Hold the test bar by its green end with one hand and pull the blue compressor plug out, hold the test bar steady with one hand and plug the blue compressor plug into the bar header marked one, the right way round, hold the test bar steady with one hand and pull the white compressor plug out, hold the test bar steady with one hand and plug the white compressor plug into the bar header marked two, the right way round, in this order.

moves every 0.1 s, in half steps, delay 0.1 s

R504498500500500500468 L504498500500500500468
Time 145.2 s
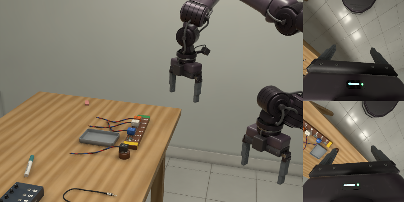C522 R535627571500600500564500423110e574532628 L585648483500600500564500423110e669626485

hold
hold
hold
hold
hold
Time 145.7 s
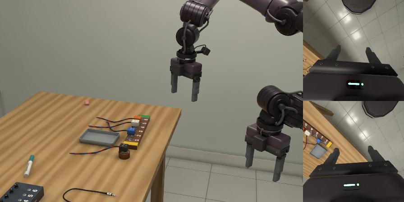C522 R535627571500600500564500423078e574532628 L585648483500600500564500423078e669626485

R502496502500496500500 L498498500500500502500
R497486512500480500500e507468490 L480496498495506512500
R488472523500460502500e517450489 L458492499488512523500
R479458534500438502500e525452494 L432484499483516537500
R472448544500420500500e527454492 L411476503480522547500
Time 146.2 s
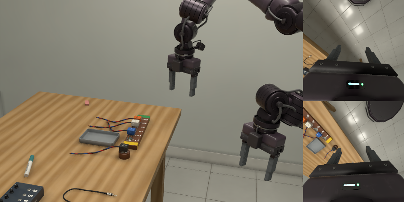C522 R532622575500600500584500446078e578524627 L575647482483598493558504418078e669625484

R470446548500412500500e525452488 L403468512478526552500
R470450548500410500500e519464489 L402462522478532552500
R470462548500408500500 L418460528472544544500
R468474550500408500500 L433462531463554535500
R468486550500410500500 L445464534456562529500
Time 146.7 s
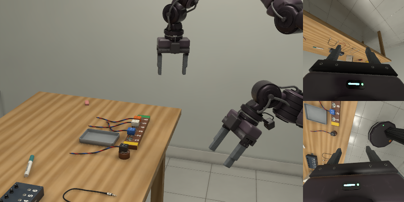C522 R522611589501600499596500529078e584513624 L550637489440579485522498402078e667624479

R468492550500410502500 L453466536452568524500
R470496550500410502500 L461468541450568522500
R470496550500410500500 L465468543446566522500
R470498550500410500500 L468466548444564524500
R468498548500410502500 L474466550442562526500
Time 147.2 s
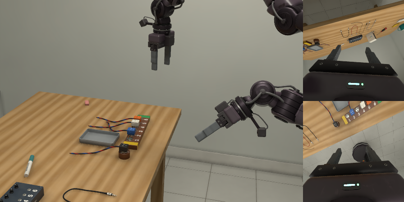C522 R513610603501600499540500592078e583508617 L538628501419558496468450420078e663618466

R468498548500410502500 L480470553440560525500
R470500548500410502500 L484470555438558525500
R470500548500410502500 L489472557438556527500
R470500550500410500500 L493474560437554531500
R470498550500410500500 L499478560437552533500
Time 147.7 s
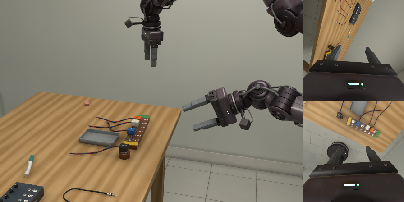C522 R503610617501600500455501589078e577507609 L533621517409538515460409487078e655604453

R470500550500410502500 L503480560435550533500
R470500550500410502500 L509484563433548535500
R470500548500414502500 L513486563435546537500
R477500538500430502500 L517490560435546539500
R486500527500450500500 L521496560433544541500
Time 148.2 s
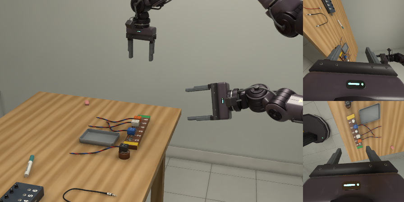C522 R494611630500600500404500529078e570512604 L535617534411524538502417556078e647589448

R495498512500474500500 L528502556432542543500
L530506554432542543500
L532512551432542545500e465446517
L532516547434540545500e464448523
R504498500 L527514536447530538500e472460522
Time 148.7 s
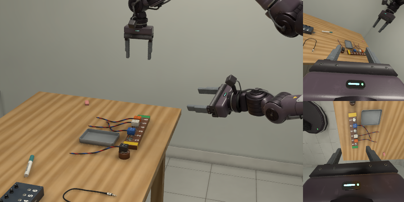C522 R493611631501600500402500518078e569514604 L542620548421520558555478581078e638575451

L522510526464522527500
L513506513481512515500
hold
L504498500
hold
hold
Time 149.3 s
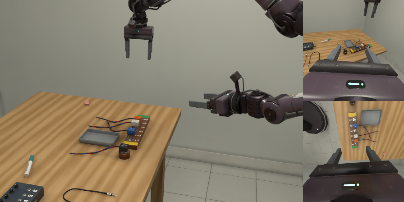C522 R493611631500600500402500518078e569514604 L545622552425521563564500577078e635571453

hold
L506496500
R506496500
hold
R506496498
hold
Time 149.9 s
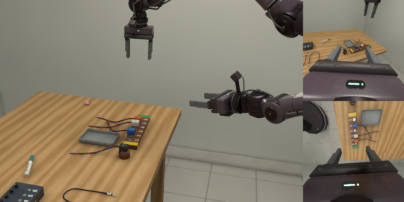C522 R493611631501600500402500518078e569513604 L545622552425521563564500577078e636571453

L504498500
L504500500
R504504500 L504504500
R504514500e492522497 L504514500e498516504
R504522498e494534496 L504522500e498526504
R504530498e496542498 L502530498e498534502
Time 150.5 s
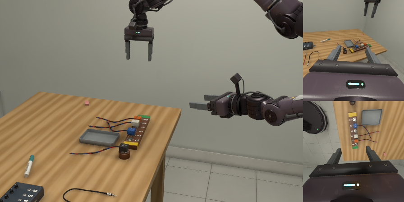C522 R493614631501600500402501518078e569517603 L545625552425521563564500577078e635574453

R504536498e494546500 L502536498e498540502
R504542500e492550499 L504544500e498546504
R504550500e492554501 L504550500e498550506
R504548500e492552501 L504548500e498548506
R504536500e494546500 L504538500e498542504
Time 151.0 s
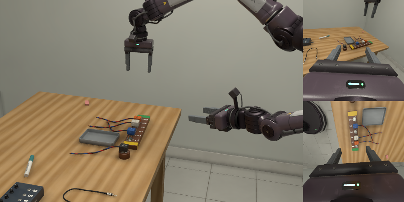C522 R493627631501600500402501518078e569529604 L545638552425521563564500577078e635586454

R504532498e496544500 L502534498e498538502
R504536498e496548500 L502538498e498540502
R504538498e494550500 L504540498e498544502
R502540500e494550500 L504540500e500544502
R502538500e494548500 L502538500e498542504
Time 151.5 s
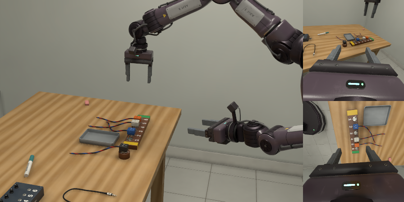C522 R493638631501600500402500518078e569540604 L545649552425521563564500577078e635598454

R504538500e494546500 L502538500e498542504
R504536500e496546500 L504538500e498540504
R504534498e496546500 L504536498e498540502
R504536498e496548500 L504538500e500542502
R504540498e494550500 L502540500e498544504
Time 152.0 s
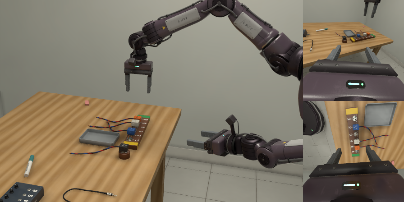C522 R493649631500600500402500518078e569551604 L545661552425521563564500577078e635609454

R504542500e494550500 L502542500e498544504
R504538500e494548500 L502538498e500542502
R504536500e494546500 L504536500e500542502
R504536500e494546500 L504538500e498540504
R504538500e494546500 L504538498e498540504
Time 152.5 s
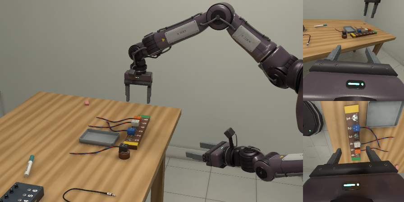C522 R493661631501600500402501518078e569563604 L545672552425521563564500577078e635620454

R502534498e496544500 L502534498e500538502
R502534498e496544500 L502534500e498540502
R504536500e496546500 L502536500e498540504
R504536500e496546500 L502538500e498542504
R502534498e496546500 L502536500e498540502
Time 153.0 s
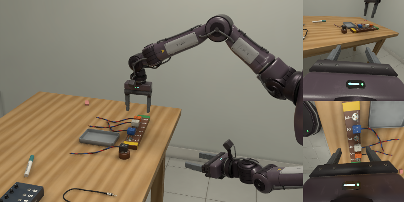C522 R493672631501600500402501518078e569573604 L545683552425521563564500577078e635631454

R502534498e496546500 L504536500e500540502
R504532500e496544500 L504532500e500538500
R504526500e498540498 L502526498e498534500
R504518500e496532498 L502518498e498524500
R504508500e496520500 L504508500e498512502
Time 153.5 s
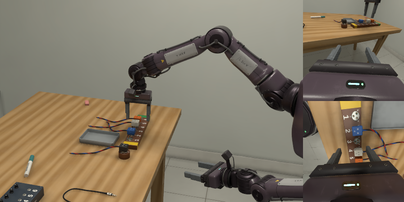C522 R493680631501600500402500518078e569583603 L545691552425521563564500577078e635640453

Le498504504
hold
hold
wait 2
R502508498
R502520498
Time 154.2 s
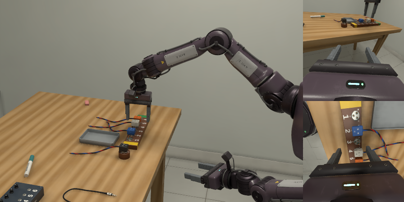C522 R493681631500600500402500518078e569584603 L545692552425521563564500577078e635641453

R500532500500498502500
R500540500
R502544500
R502540500
R504534498
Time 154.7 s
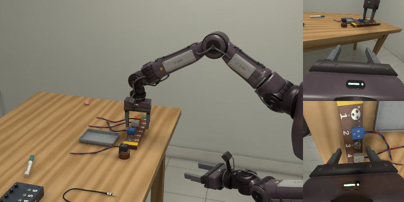C522 R493692631500600500401500517078e566589605 L545692552425521563564500577078e635641453

R504522498
R504510500
hold
hold
hold
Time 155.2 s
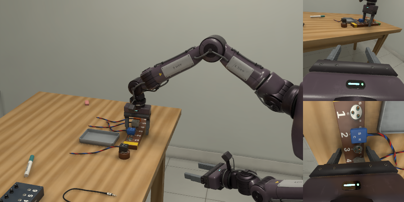C522 R493696631500600500401500517078e565591605 L545692552425521563564500577078e635641453

R502498498500500500460
R502498498500500500460
R504498500500500500460
hold
hold
R504498498500500500460
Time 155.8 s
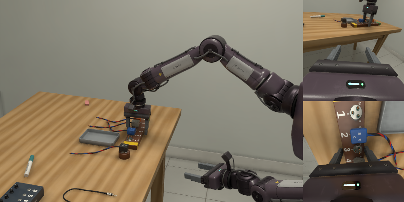C522 R493696631500600500401500517062e565591605 L545692552425521563564500577078e635641453

R504498498500500500490
R504498498500500500490
R504494498500500500490
R504488498
R506484498500504500500
R508480499500508502500
R516484495502514502500
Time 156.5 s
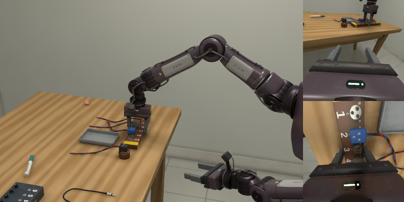C522 R493695631500600500402500519060e566589606 L545692552425521563564500577078e635641453

R523488492502520500500
R529488490500526500500
R531488486500530500500
R533492483500534500500
R534494481500534500500
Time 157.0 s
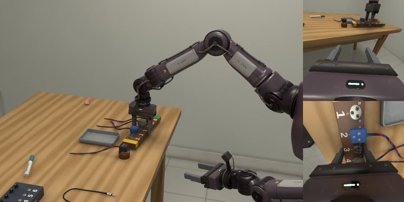C522 R500694628500600500409500542060e571584607 L545692552425521563564500577078e635641453

R532494480502534500500
R530492480502534500500
R530492476500534500500
R528494474500534500500
R526494474500534500500
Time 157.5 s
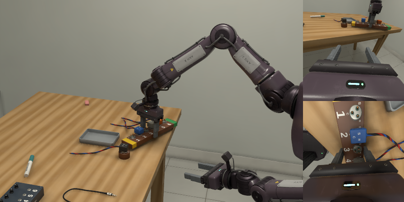C522 R508694622500600500429500571060e576579610 L545692552425521563564500577078e635641453

R524494472500534500500
R522494472500534500500
R520494470500534500500
R516494469500534500500
R514494469500536500500
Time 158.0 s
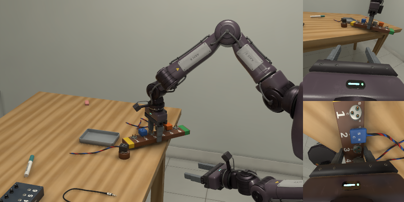C522 R513694614500600500457500590060e579578613 L545692552425521563564500577078e635641453

R513494467500534500500
R513494467500534498500
R509494467500534498500
R505492464500534500500
R505494464500534500500
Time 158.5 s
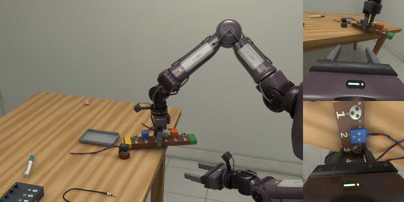C522 R515694605501600500491500600060e579579615 L545692552425521563564500577078e635641453

R503494464500534500500
R499494466500534500500
R497494466500534500500
R495494465500534500500
R493494463500534500500
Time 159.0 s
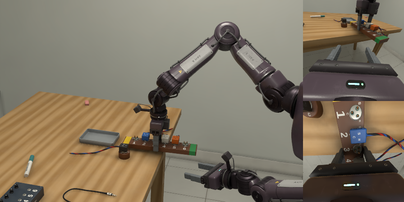C522 R514694596501600500525500597060e577583615 L545692552425521563564500577078e635641453

R491494465500534500500
R487494465500534500500
R486496469500532500500
R488498473500528500500
R492502479500522500500
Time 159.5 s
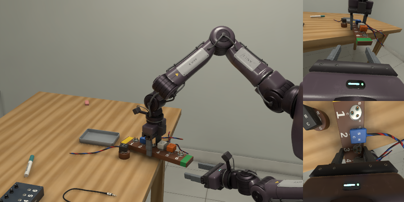C522 R510694586501600500555499583060e571587613 L545692552425521563564500577078e635641453

R493502483500516500500
R499502490500510500500
R500498496
R502496500
hold
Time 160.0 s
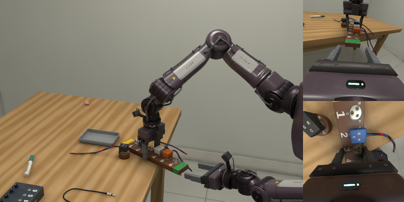C522 R508696583501600500564499577060e569589611 L545692552425521563564500577078e635641453

hold
hold
hold
hold
hold
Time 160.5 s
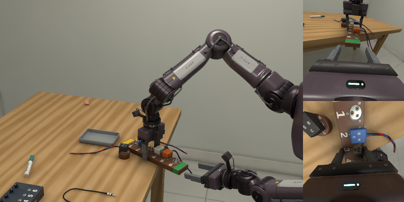C522 R508696583500600500564499577060e569589611 L545692552425521563564500577078e635641453

hold
hold
hold
hold
hold
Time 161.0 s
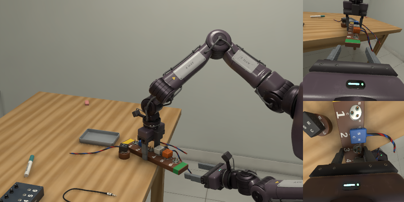C522 R508696583500600500564499577060e569589611 L545692552425521563564500577078e635641453

hold
hold
hold
hold
hold
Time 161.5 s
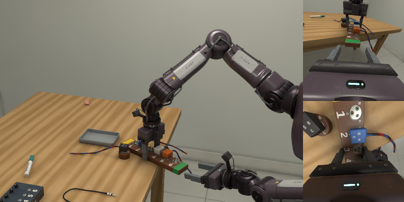C522 R508696583500600500564499577060e569589611 L545692552425521563564500577078e635641453

hold
hold
hold
hold
hold
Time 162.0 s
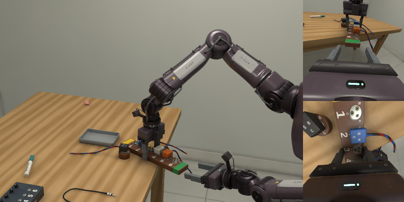C522 R508696583500600500564499577060e569589611 L545692552425521563564500577078e635641453

hold
hold
hold
hold
L494500506
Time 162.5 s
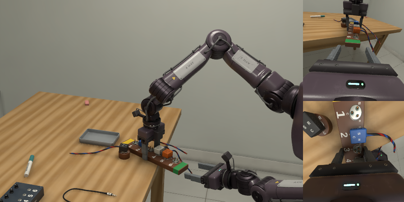C522 R508696583500600500564499577060e569589611 L545692552425521563564500577078e635641453

L483504511
L475506518
L468508524
L466508527
L468506528
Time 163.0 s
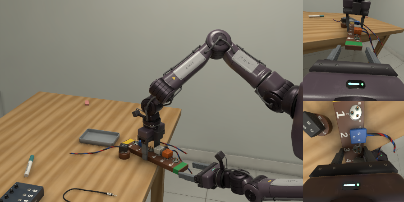C522 R508696583500600500564499577060e569589611 L538694557425521563564500577078e632644461

L476504522
L485504517e494518528
L493500508e499514514
hold
hold
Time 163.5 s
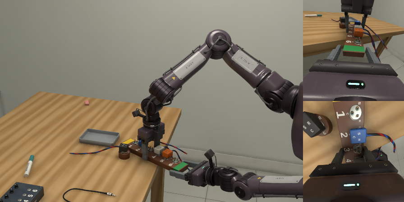C522 R508696583500600500564499577060e569589611 L533695562425521563564500577078e630647467

hold
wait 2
R504498500500500500514 L502498500500502500460
L502498500500502500460
L504498500500500502460
hold
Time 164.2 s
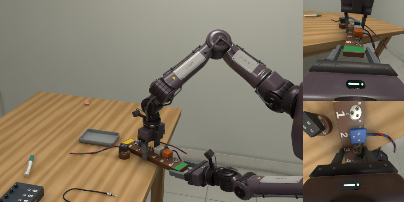C522 R508696583500600500564500577072e569589611 L533695562425521563565500576067e630647467

L502498498500500500460
L502498498500500500490
L502498498500500500490
L502498500500500500490
hold
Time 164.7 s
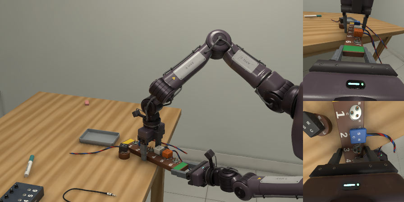C522 R508696583501600500564499577074e569589611 L533695562425521563565500576060e630647467

hold
hold
hold
hold
hold
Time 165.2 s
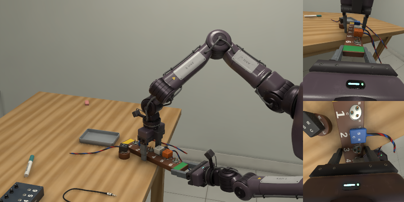C522 R508696583501600500564499577074e569589611 L533695562425521563565500576060e630647467

R504482500 L502498500498500498500
R504466500
R504452500 L502498500498500498500
R502444500
R502450500
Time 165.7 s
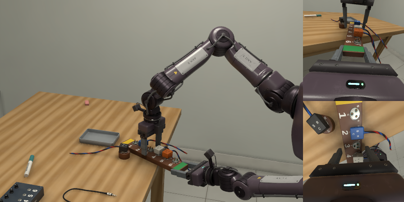C522 R508687583500600500564500577074e572584611 L533695562426521563565500576060e630647467

R502460500
R504478500
hold
hold
hold
R500490504500484500461
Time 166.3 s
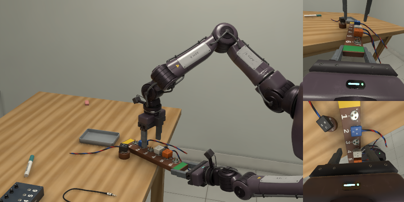C522 R508682583501600500564499577074e574582611 L533695562425521563565500576060e630647467

R495482508500464502500
R493478511500444502500
R491476517500430500500
R489482517500424500500e497492482
R489490517500422500500e493502491
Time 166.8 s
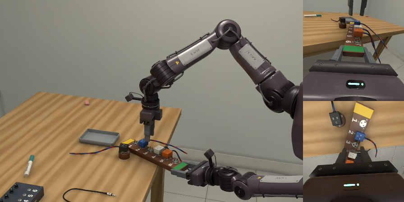C522 R505677587500600500514500599035e576578607 L532695562426521563565500576060e630647467

R491496517500422500500e491504491
R489498517500422500500e489506491
R489502517500424500500e489506491
R491502517500426500500e491504487
R493500515500436500500e491506491
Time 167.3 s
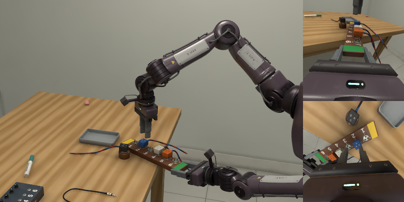C522 R501677592500600500443500582035e574578605 L532695562426521563565500576060e630647467

R495500512500452502500e490508495
R498502506500470502500e492506495
R500500502500484500500
hold
R504496500500498500500
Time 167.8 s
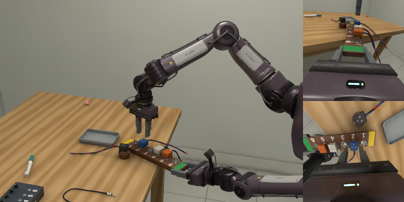C522 R500678593500600500424500564035e574579605 L532695562426522563565500576060e630647467

hold
hold
hold
R502506500
R502514500
R504524502
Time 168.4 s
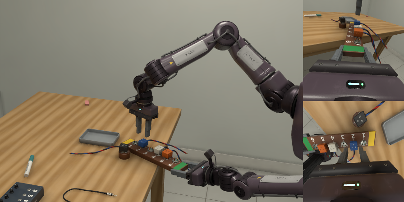C522 R500679593500600500423500564035e573579605 L532695562426522563565500576060e630647467

R504530500
R504532500
R504532500
R504526500
R502516500
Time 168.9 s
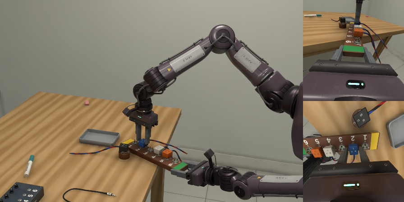C522 R500688594500600500423500564035e570583606 L532695562426522563565500576060e630647467

R502506500
hold
hold
hold
R504498500500500502465
hold
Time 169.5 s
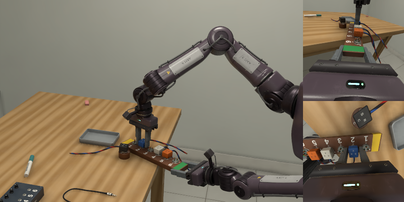C522 R500690594500600500423500564035e570584606 L532695562426522563565500576060e630647467

hold
hold
hold
hold
R502496498494500500500
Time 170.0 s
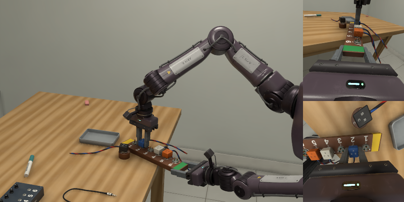C522 R500690594499600500423499564028e570584607 L532695562426522563565500576060e630647467

R502492498486500503500
R502492500493500508500
R504490500513500509500
R504490498520500502500
R504492496509500483500
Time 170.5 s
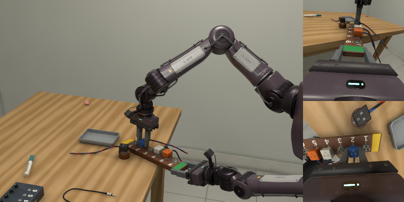C522 R500690594495600502423495564028e571583606 L533695562425521563565500576060e630647467

R502494500493500481500 L502500498
R502494502480500502500
R504492502487500517500
R506492500511500517500
R504492498520500504500
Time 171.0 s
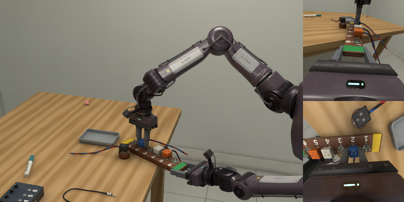C522 R500690594497600497423500564028e572583609 L533695562425521563565500576060e630647467

R500492496510500481500 L500498494498500498500
R500494500493500481500
R502494502480500502500
R506492502487500517500 L508498503
R506490500511500519500
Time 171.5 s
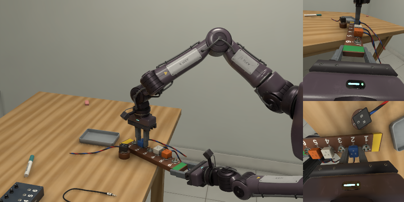C522 R499690594500600495424503564028e572584610 L532696562426522563565500576060e630647467

R504490498520500504500
R500492496510500481500 L500498494
R500496500493502481500
R502496504480502502500
R506492504487500517500
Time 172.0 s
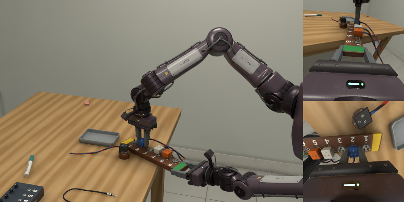C522 R499689593504600499424503564028e570585608 L532696561426522563565500576060e630646467

R506490500511500517500
R504490496520500504500
R502494496510500481500
R502496500493500481500
R502496502480500502500
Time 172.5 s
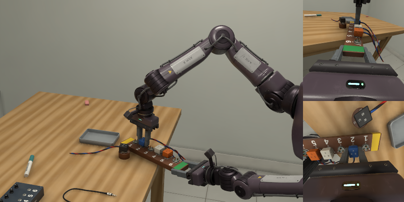C522 R500689593504600503423501564028e569584604 L532695561426522563565500576060e630647467

R506492502487500517500
R506490502511500517500e509494511 L508496503
R504490498520500504500
R500494496510500481500
R500496498494502479500
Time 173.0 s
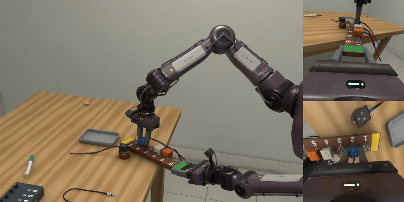C522 R500688594498600504423496564028e569584605 L533695562425522563565500576060e630647467

R502494502480500502500
R506492504487500517500
R508490503511500519500
R504492498520500504500
R500494494510500481500
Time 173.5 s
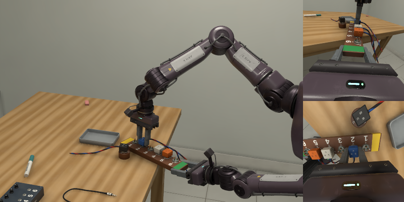C522 R500688594495600502423495564028e571584609 L533695562425522563564500576060e630647467

R500496498493500481500
R502494502480500502500
R506490504487500517500
R508490503511500517500
R504492498520500504500
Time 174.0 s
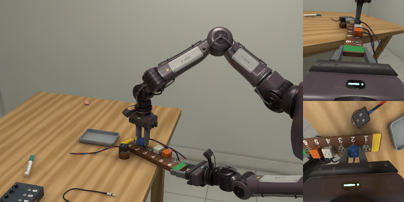C522 R500688594497600497424500564028e572584611 L533695562425522563564501576060e630647467

R500494494510500481500
R500496500493500481500
R502496504480500502500
R506488504483500513500
R508484503504500506500
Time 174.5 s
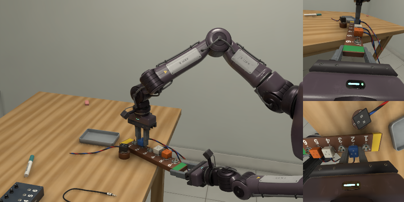C522 R499688594501600495424504564028e572586612 L532696562426522563565500576060e630646467

R504486496512500501500
hold
R502492500502500500500
hold
R504492502
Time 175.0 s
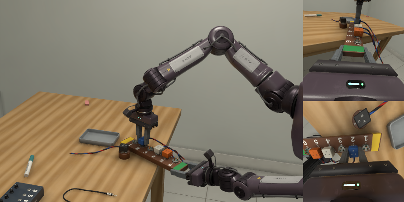C522 R500687593500600500423500564028e571584609 L532695561425521563565500576060e630647467

L506498498
hold
hold
hold
hold
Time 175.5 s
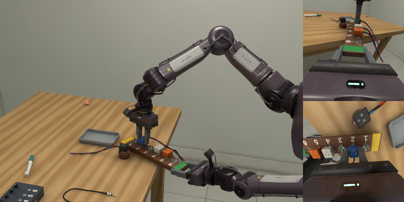C522 R500687593500600500423500564028e571584609 L532695562425522563564500576060e630647467

hold
hold
hold
hold
hold
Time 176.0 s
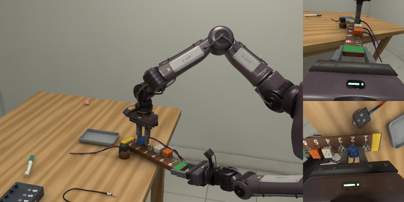C522 R500687594500600500423500564028e571584609 L532695562425522563564500576060e630647467

hold
hold
hold
hold
hold
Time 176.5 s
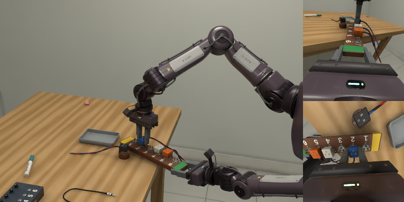C522 R500687594500600500423500564028e571584609 L532695562425522563564500577060e630647467

hold
hold
hold
hold
hold
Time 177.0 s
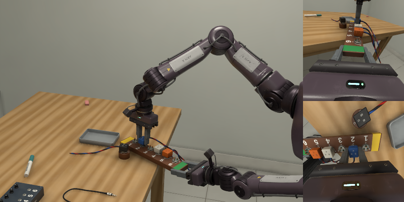C522 R500687594500600500423500564028e571584609 L532695562425522563564500577060e630647467

R504498500505500508500
R504502500509500513500
R504500502504500494500
R504496502496500478500
R502496500485500491500
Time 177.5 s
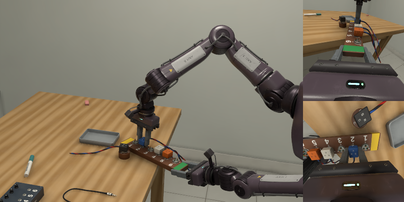C522 R500688594501600502423499564028e569585606 L533695562426523563564500576060e630646467

R502496500479500512500
R506494502498500520500
R506494502521500514500
R502494498517500491500 L502496496
R500496498500500476500
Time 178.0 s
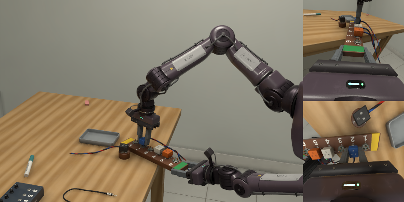C522 R500688594495600502423495564028e571584608 L533695562426523563564500576060e630646467

R500496500485500491500
R504496502479500512500e521520564
R508492503493500511500
R506490502510500501500
R502492496512500499500
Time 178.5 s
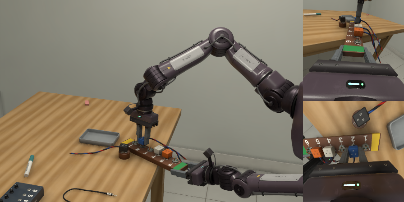C522 R500687594498600495423502564028e572586612 L533696562426524562564501577060e630646467

hold
hold
R506498502
hold
hold
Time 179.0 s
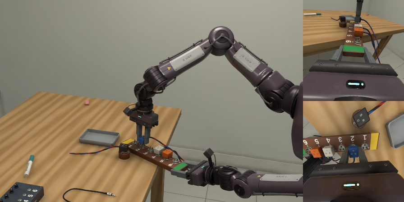C522 R500686594498600499423500564028e571585611 L532696561426524562564501577060e630646467

hold
hold
hold
hold
hold
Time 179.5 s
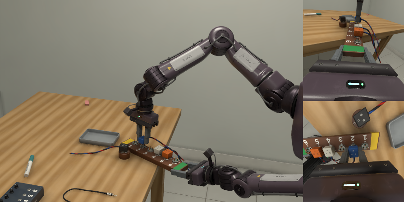C522 R500686594498600499423500564028e571585611 L532696561426524562564501576060e630646467

hold
hold
hold
R500492506500500498500
R493488511
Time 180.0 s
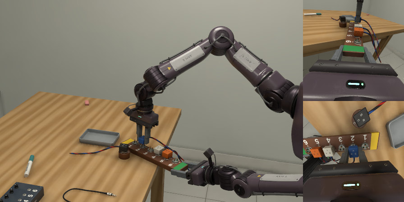C522 R500686594499600499423500564028e571585610 L532696561426524562564501577060e630646467

R482492519
R476498524
R476500522
R482500519500500500500
R491498511
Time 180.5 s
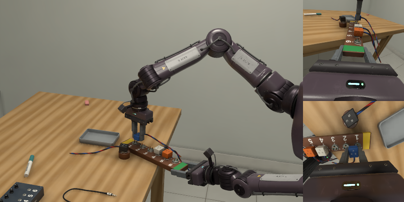C522 R494686599500600499423501564028e568587607 L532696562426524562564501577060e630646467

R498498506
R500498502
hold
hold
hold
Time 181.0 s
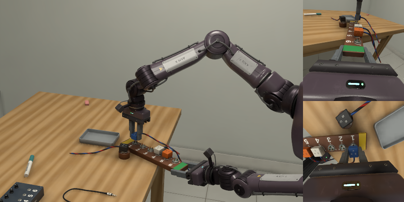C522 R492686600500600499423501564028e567588607 L532696562426524562564501576060e630646467

hold
R502500498
R500502498500500502500
R502504498
R504504498
R504506498
R504508500
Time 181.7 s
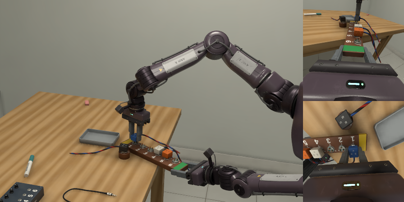C522 R492688600499600499423500564028e567589607 L532696562426524562564501577060e630646467

R504514500500502498500
R504520500500502496500
R504524500
R504530500500500498500
R504532500
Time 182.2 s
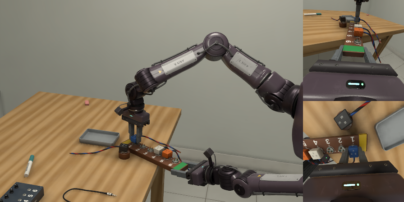C522 R492689600500600499424501565028e565590606 L533695562426524562564500577060e630646467

R504532500
R504528500
hold
R504514500
R504506500498500502500
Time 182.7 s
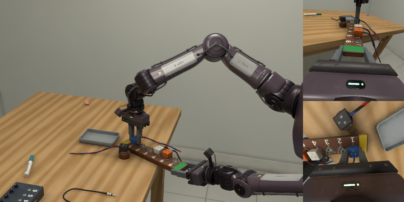C522 R492690600500600499424501565028e565591605 L533695562426524562564500577060e630646467

R504500500
R504496500500500502500
R504494498500500502500
hold
hold
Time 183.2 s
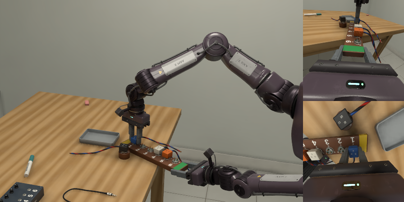C522 R492690600499600499423500564028e566590607 L532696561425523563564501577060e630646467

hold
R504496498500500500510
R504496500500500500504
hold
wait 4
R504484500
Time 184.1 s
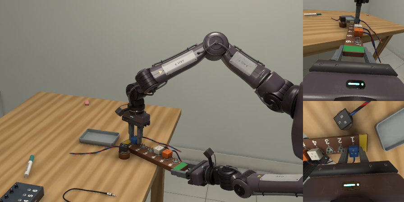C522 R492690600499600499424500564032e566589607 L532695562426524562564500577060e630646467

R504468500
R504450498
R506440498
R513448493
R523468484
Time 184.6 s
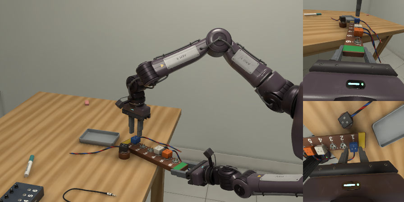C522 R492679600499600499423500564032e570583606 L532695562426524562564500577060e630646467

R545486465
R564500449
R573504441
R571504443
R560504453502500498500
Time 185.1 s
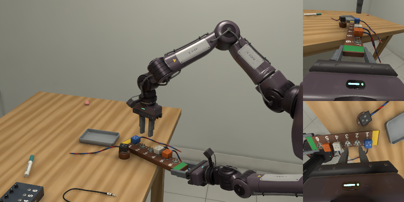C522 R507677588499600499423500564032e578579612 L532695562426524562564500577060e630646467

R545502463
R528500476
R517500487e498508506
hold
R506498498
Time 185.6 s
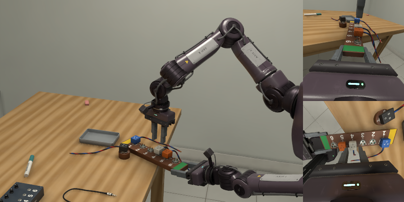C522 R515678580499600500424499564032e579579614 L532696562426523562564500577060e630646467

hold
hold
hold
R502504500
R502510500
R502516500
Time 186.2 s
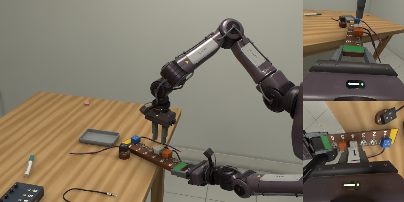C522 R515679580500600500424500564032e579579614 L532696562426523563564500577060e630646467

R502522500
R504526500
R504524498
R504524500
R502522500
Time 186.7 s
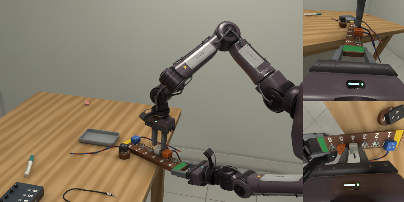C522 R515686580500600500423500564032e576582614 L532696562426523563564500577060e630646467

R502518500
R502512500
hold
hold
R504498498
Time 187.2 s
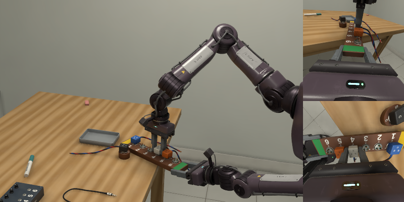C522 R515690580500600500424500564032e575584614 L532696562426523563564500576060e630646467

hold
R504498500500500500468
hold
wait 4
R502496498498500500500
R502494498490500501500
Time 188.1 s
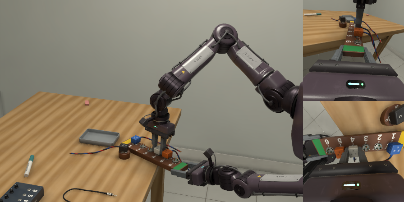C522 R515690580500600500424500564028e575584614 L532696562426523563564500576060e630646467

R502490498486500505500
R504490500503500508500
R504490498521500508500
R502490496515500491500
R502492498500500478500
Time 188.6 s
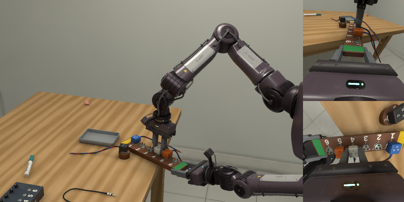C522 R515689580496600504424495564028e574583612 L533695562425522563564500576060e630647466

R502494502485500491500
R504492502479500512500
R506490500499500518500
R504490498521500512500
R502492494517500493500
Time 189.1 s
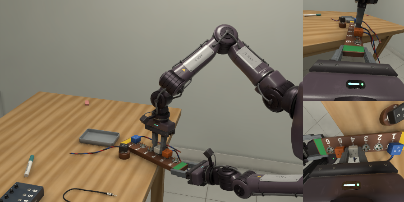C522 R516689581496600499424497565028e576583615 L533695562425523563564500577060e630647466

R500494496500500478500
R502494504485500491500
R504492504479500512500
R506490500499500518500 L508496503
R504488498521500512500
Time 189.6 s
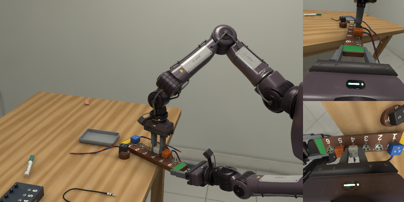C522 R515689581498600495424502565028e577585618 L532695562426523563565501576060e630646466

R502490494517500491500
R500494496500500476500
R502494504485500491500
R504492504481500515500
R506490502498500520500
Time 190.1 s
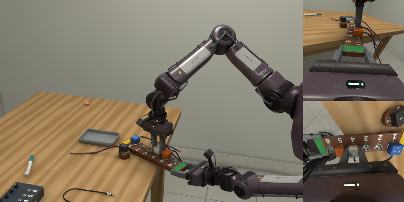C522 R515689580502600497424504564028e576585618 L532696561426523563565500576060e630646466

R504488498519500512500
R500492494517500491500
R500494496502500476500
R502494504487500491500
R504492504479500514500
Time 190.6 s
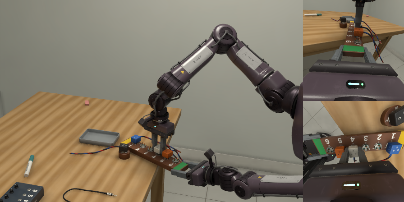C522 R515689580505600502423503564028e574585614 L532695561426522563564499577060e630647467

R506488502498500520500
R506488498521500512500
R502492494517500491500
R500494496500500476500
R500494504485500491500 L500500502
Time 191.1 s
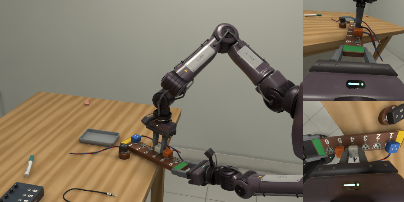C522 R515688580502600504423499564028e573584612 L533695561425522563564500577060e630647466

R504492504479500512500
R508488503498500520500 L508496503
R506490498521500514500
R502492494517500491500
R500494498500500476500 L500500496
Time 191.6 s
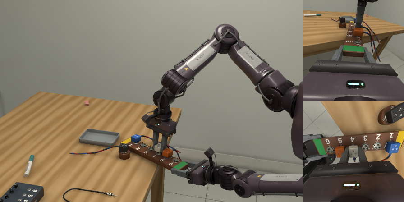C522 R516688580496600504423494564028e575584614 L533695562425522563564500577060e630647466

R500494504485500491500
R504496504479500512500
R508498503499500518500e514512531 L504496504
R504496500521500514500
R502496496514500499500
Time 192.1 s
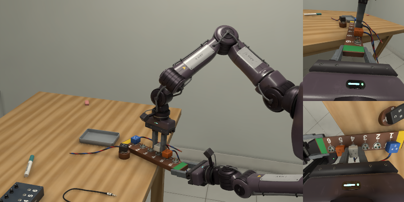C522 R515687581495600499424497564028e576585618 L533696562426523563564500577060e630646467

R504494496497500490500
R504496502493500491500
L504496502
R504498500
hold
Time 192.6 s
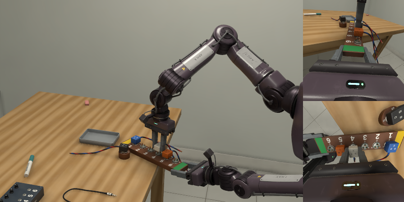C522 R515687580500600500423500564028e575585617 L533696561426524563564500577060e630646466

hold
hold
hold
hold
hold
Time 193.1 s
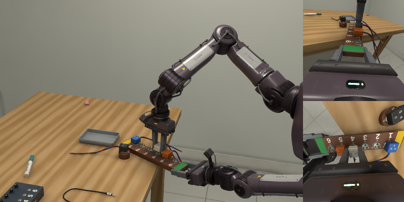C522 R515686580500600500423500564028e575585617 L533696561426524563564500577060e630646466

hold
hold
hold
hold
hold
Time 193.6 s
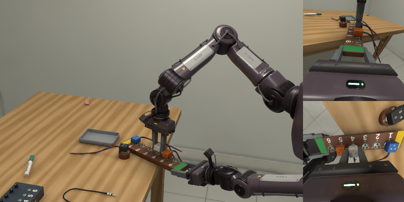C522 R515686580500600500423500564028e575585617 L533696561426524563564500577060e630646466

hold
hold
hold
hold
hold
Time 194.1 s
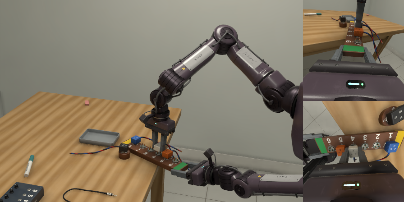C522 R515686580500600500423500564028e575585617 L533696561426523563564500577060e630646466

R496490506
R487484515
R474488526
R463496535
R459500537
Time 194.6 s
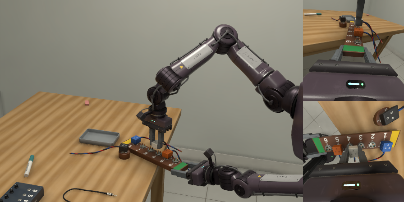C522 R510685584500600500423500564028e574585615 L533695561426523562564500577060e630646466

R459502537
R465500531
R476498524
R487498515
R493498508
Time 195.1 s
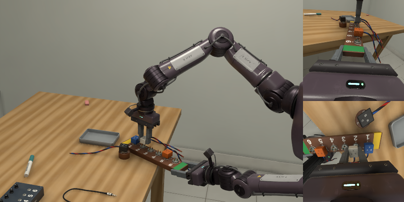C522 R500685593500600500423500564028e571587612 L533696561426523563564500576060e630646466

hold
hold
hold
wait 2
R504502500500502500500
R504504500
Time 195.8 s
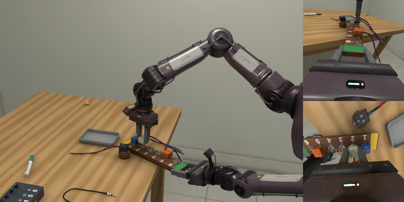C522 R500686593500600500423500564028e570587611 L533696561426523563564500576060e630646466

R504504500
R504504500
R504506500
R504510500
R504514500500500498500
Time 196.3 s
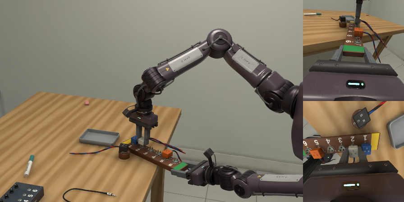C522 R500688593500600500424500565028e570588611 L533696561426523563564500577060e630646466

R504520500
R504524500500502498500
R504528500498502496500
R504530500
R504532500500500498500
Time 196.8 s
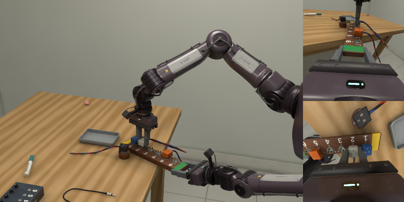C522 R500689593502600500424502565028e568589610 L533696562426523563564500577060e630647467

hold
hold
R504514500498500502500
R504506500
R504500500500500502500
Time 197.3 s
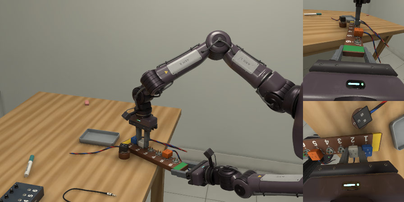C522 R500690593501600500424501565028e569589611 L533696562426523563564500577060e630646467

R504496498500500504500
R504494498
hold
hold
R504494498500500500510
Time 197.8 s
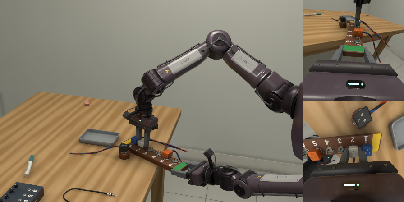C522 R500690593500600500424500565028e570589612 L533696561426523563564500576060e630646466

R504494498500500500504
hold
hold
hold
R502498502
hold
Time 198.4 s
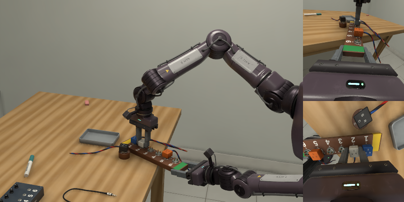C522 R500689593500600500424500565032e570589612 L533695562425523562564500577060e630646466

hold
hold
R504484500
R504468500
R504454500
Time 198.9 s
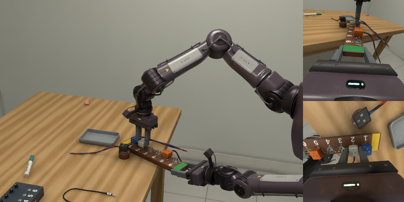C522 R500686593500600500424500565032e570587612 L533695562426523563564500577060e630646466

R506446500
R504452500
R504464500
R504480500
hold
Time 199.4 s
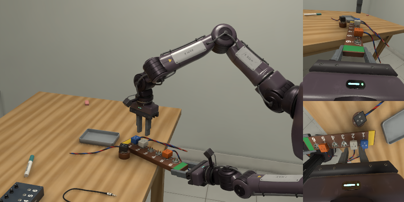C522 R500676593500600500424500565032e573583610 L533695562426523563564500577060e630646466

hold
hold
R506500494500516500540
R511502491500536500540
R515502487500556500540
R518504481500570500540
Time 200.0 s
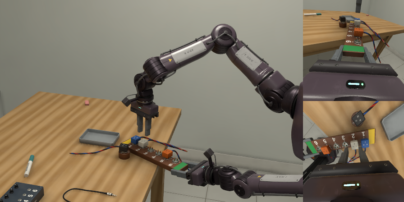C522 R501677592500600500438500578032e573584612 L533695562426523563564500576060e630646466

R518506479500576500540
R518506479500578500538
R520506479500578500500
R520506481500578500500
R518504481500578500500e496510504
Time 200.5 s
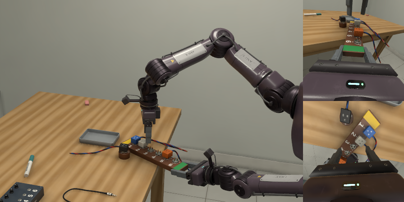C522 R505679586500600500507500600078e572590617 L533695562426523563564500576060e630646466

R518504479500574500500e496508502
R515504483500562500500e494506500
R515504489500548500500e497496492
R509500493500530500500e499492490
R506498496500516500500
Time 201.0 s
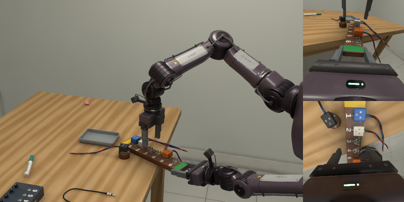C522 R508681582500600500561500579078e572590618 L533695562426523563564500576060e630646466

R506500498500508500500
hold
hold
hold
R504506500
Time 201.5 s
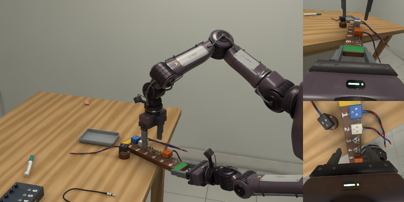C522 R509681582500600500565500576078e572590618 L533695562426523563564500576060e630646466

R504518500500502500500
R504532500500504500500
R504542500
R506546500
R504542500
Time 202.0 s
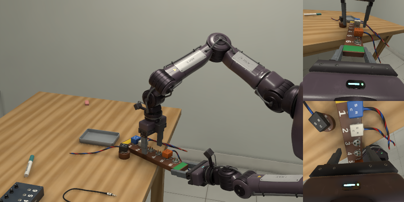C522 R509691582500600500566500575078e570594618 L533695562426523563564500576060e630646466

R504534498
R504524500
R504510500
hold
hold
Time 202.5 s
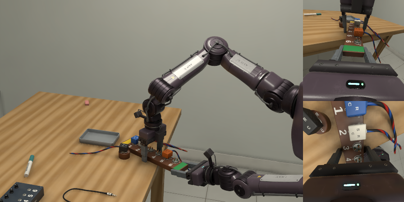C522 R509697582500600500566500575078e569597618 L533695562426523563564500576060e630646466

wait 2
R502498500500502500460 L502496500500500502518
R502498500500502500460
R504498500500500502460
R504496500
R504496500500500500460
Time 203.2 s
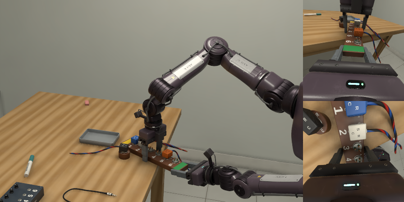C522 R509697582499600500567501575060e569597619 L532695562426523563564500576070e630646467

R502496500500500500490
R502498500500500500490
R504496500500500500490
hold
hold
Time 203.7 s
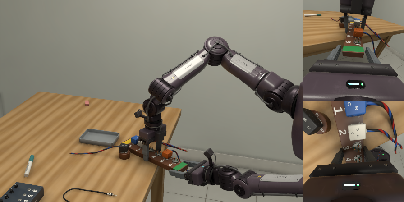C522 R509697582500600500567501575060e569597619 L532695562425523563564500576078e630646467

hold
hold
hold
hold
hold
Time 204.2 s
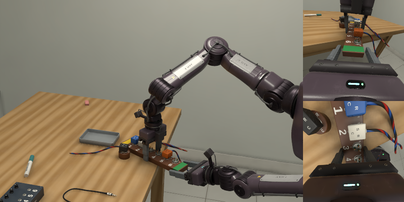C522 R509697582500600500567501575060e569597619 L532695562425523563564500576078e630646467

R502496500
hold
hold
L511496493
R502494500 L521494486
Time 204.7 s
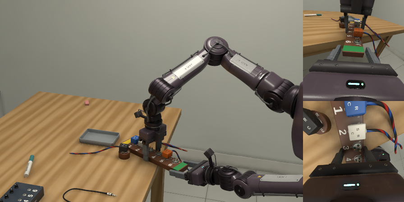C522 R509697582500600500567501575060e569597618 L533695561425523563564500576078e630646466

R504488500 L532490476502500500500
R504478500 L539488469
R504460498 L543486467500500502500
R504446500 L543486469
R502432504500496500500 L534488475502500502500
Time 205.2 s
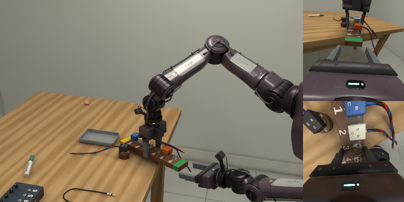C522 R509690582500600499567501575060e570594619 L543692553425522563564500577078e635643454

R499426508500490500500 L524492480
R497426514500486500500 L517494487
R495428518502482500500 L511496493
R492434521502474500500e514456473 L506498496
R492440527500470500500e516454469
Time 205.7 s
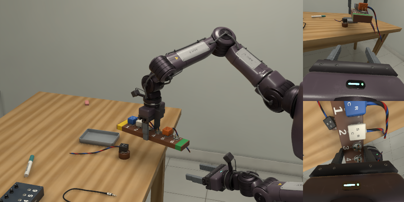C522 R507672586500600500553500585060e575585616 L546691550425521563564500577078e638642450

R490448529500466502500e512466473 L504498500
R489456533502464502500
R489466533502462500500
R487474533500462500500e495494486
R489482533500464500500e493500489
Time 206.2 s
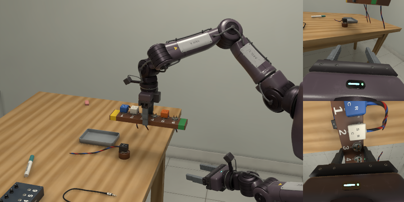C522 R503662595500600499519501598060e578578611 L547691550425521563564500577078e638642450

R489488533500464500500e493498483
R489490533500464502500e493496481
R490492531502464502500
R489494533502462502500
R487494533500462500500
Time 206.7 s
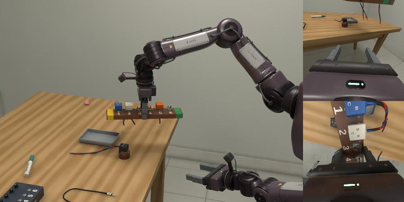C522 R499661604500600500482500598060e577577608 L547691550425521563564500577078e638642450

R487492533500464500500
R489494533502464502500
R491494533500464502500
R489492533500464500500
R490492531502464500500
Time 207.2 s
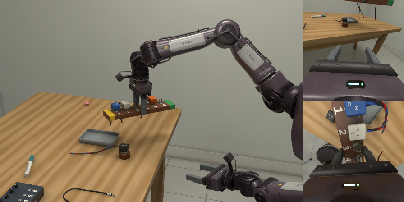C522 R495661614500600499448501586060e575578605 L547691550425521563564500577078e638642450

R490494531502462502500
R489494533500462502500
R489492533500464500500
R489492533500464500500
R490494531500462500500
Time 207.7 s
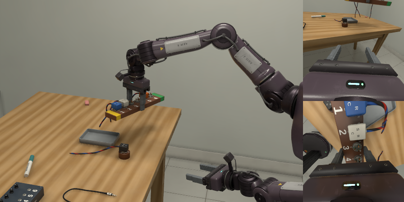C522 R490661623501600500421501561060e572580602 L547691550425521563564500577078e638642450

R489494533500462502500
R489492533502464502500
R492492529502468500500
R492494525500470500500
R494494522500476502500
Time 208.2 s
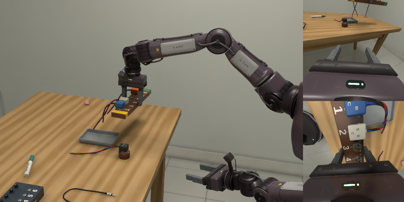C522 R486661631501600500405501530060e568584602 L547691550425521563564500577078e638642450

R497492518500482502500
R499492510500486500500
R502494506500490500500
hold
R504492500
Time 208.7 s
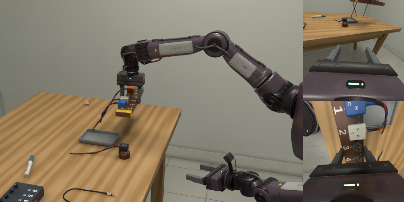C522 R485661634501600500402501518060e567586603 L547691550425521563564500577078e638642450

hold
hold
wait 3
R504494496
hold
hold
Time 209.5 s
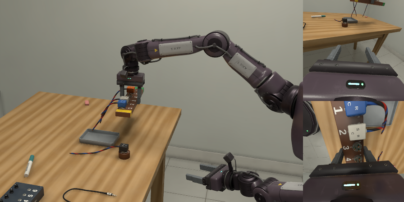C522 R485661634501600500402501518060e567586603 L547691550425521563564500577078e638642450

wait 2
R508506499
R512520499
R516536499
R518548497
R520552498
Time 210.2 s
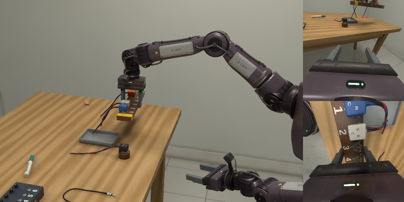C522 R487669634501600500402501518060e568586605 L547691550425521563564500577078e638642450

R518552497500502500500
R518552497
R518552497
R518552497500502502500
R518550497
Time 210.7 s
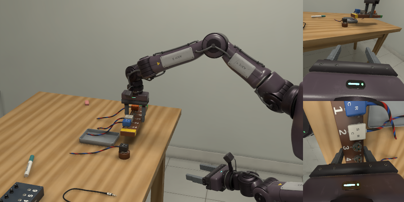C522 R491686634501600500402501519060e567589608 L547691550425521563564500577078e638642450

R514538497
R508526499
R506516498
R506508500
R504502500
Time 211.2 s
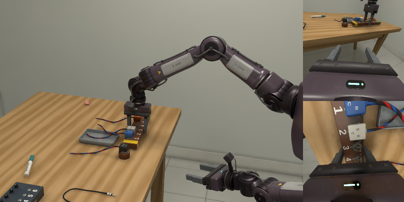C522 R493696633500600500402500520060e566593610 L547691550425521563564500577078e638642450

R502498498
Re494512504
hold
R504494500
hold
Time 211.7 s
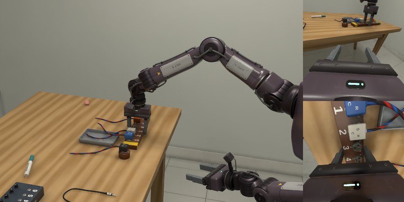C522 R493697633500600500402500520060e566594611 L547691550425521563564500577078e638642450

R504498500500500500516
hold
hold
hold
hold
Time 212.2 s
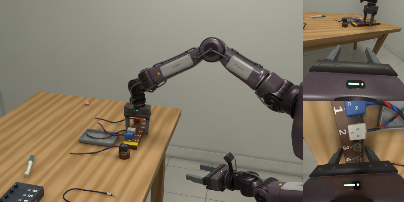C522 R493697633501600500402501520076e566594611 L547691550425521563564500577078e638642450

hold
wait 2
R504482500
R504462500
R504442498
R508430499
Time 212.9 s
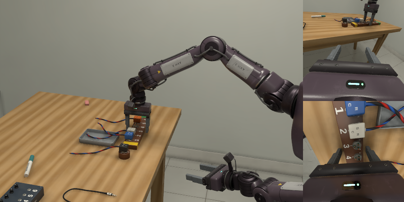C522 R493692633500600500402501520076e568590610 L547691550425521563564500577078e638642450

R516426497
R527428494
R533428495
R533432495
R528446496
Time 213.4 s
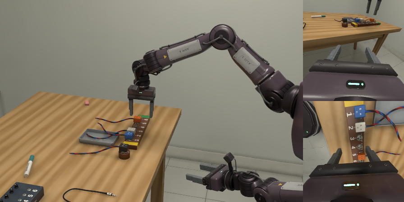C522 R498672632500600500402500520076e577577608 L547691550425521563564500577078e638642450

R522462496
R512480497
hold
hold
hold
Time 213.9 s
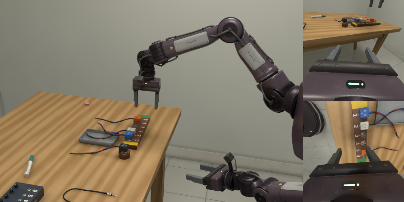C522 R502666632500600500402500520076e580574607 L547691550425521563564500577078e638642450

hold
hold
hold
hold
hold
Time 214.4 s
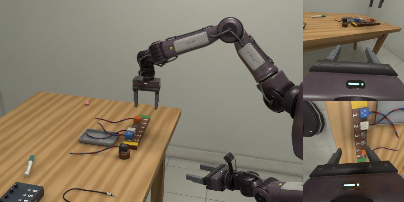C522 R502666632501600500402501520076e580574607 L547691550425521563564500577078e638642450

hold
hold
hold
hold
hold
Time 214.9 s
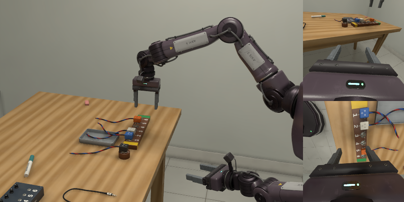C522 R502666632501600500402501520076e580574607 L547691550425521563564500577078e638642450

done
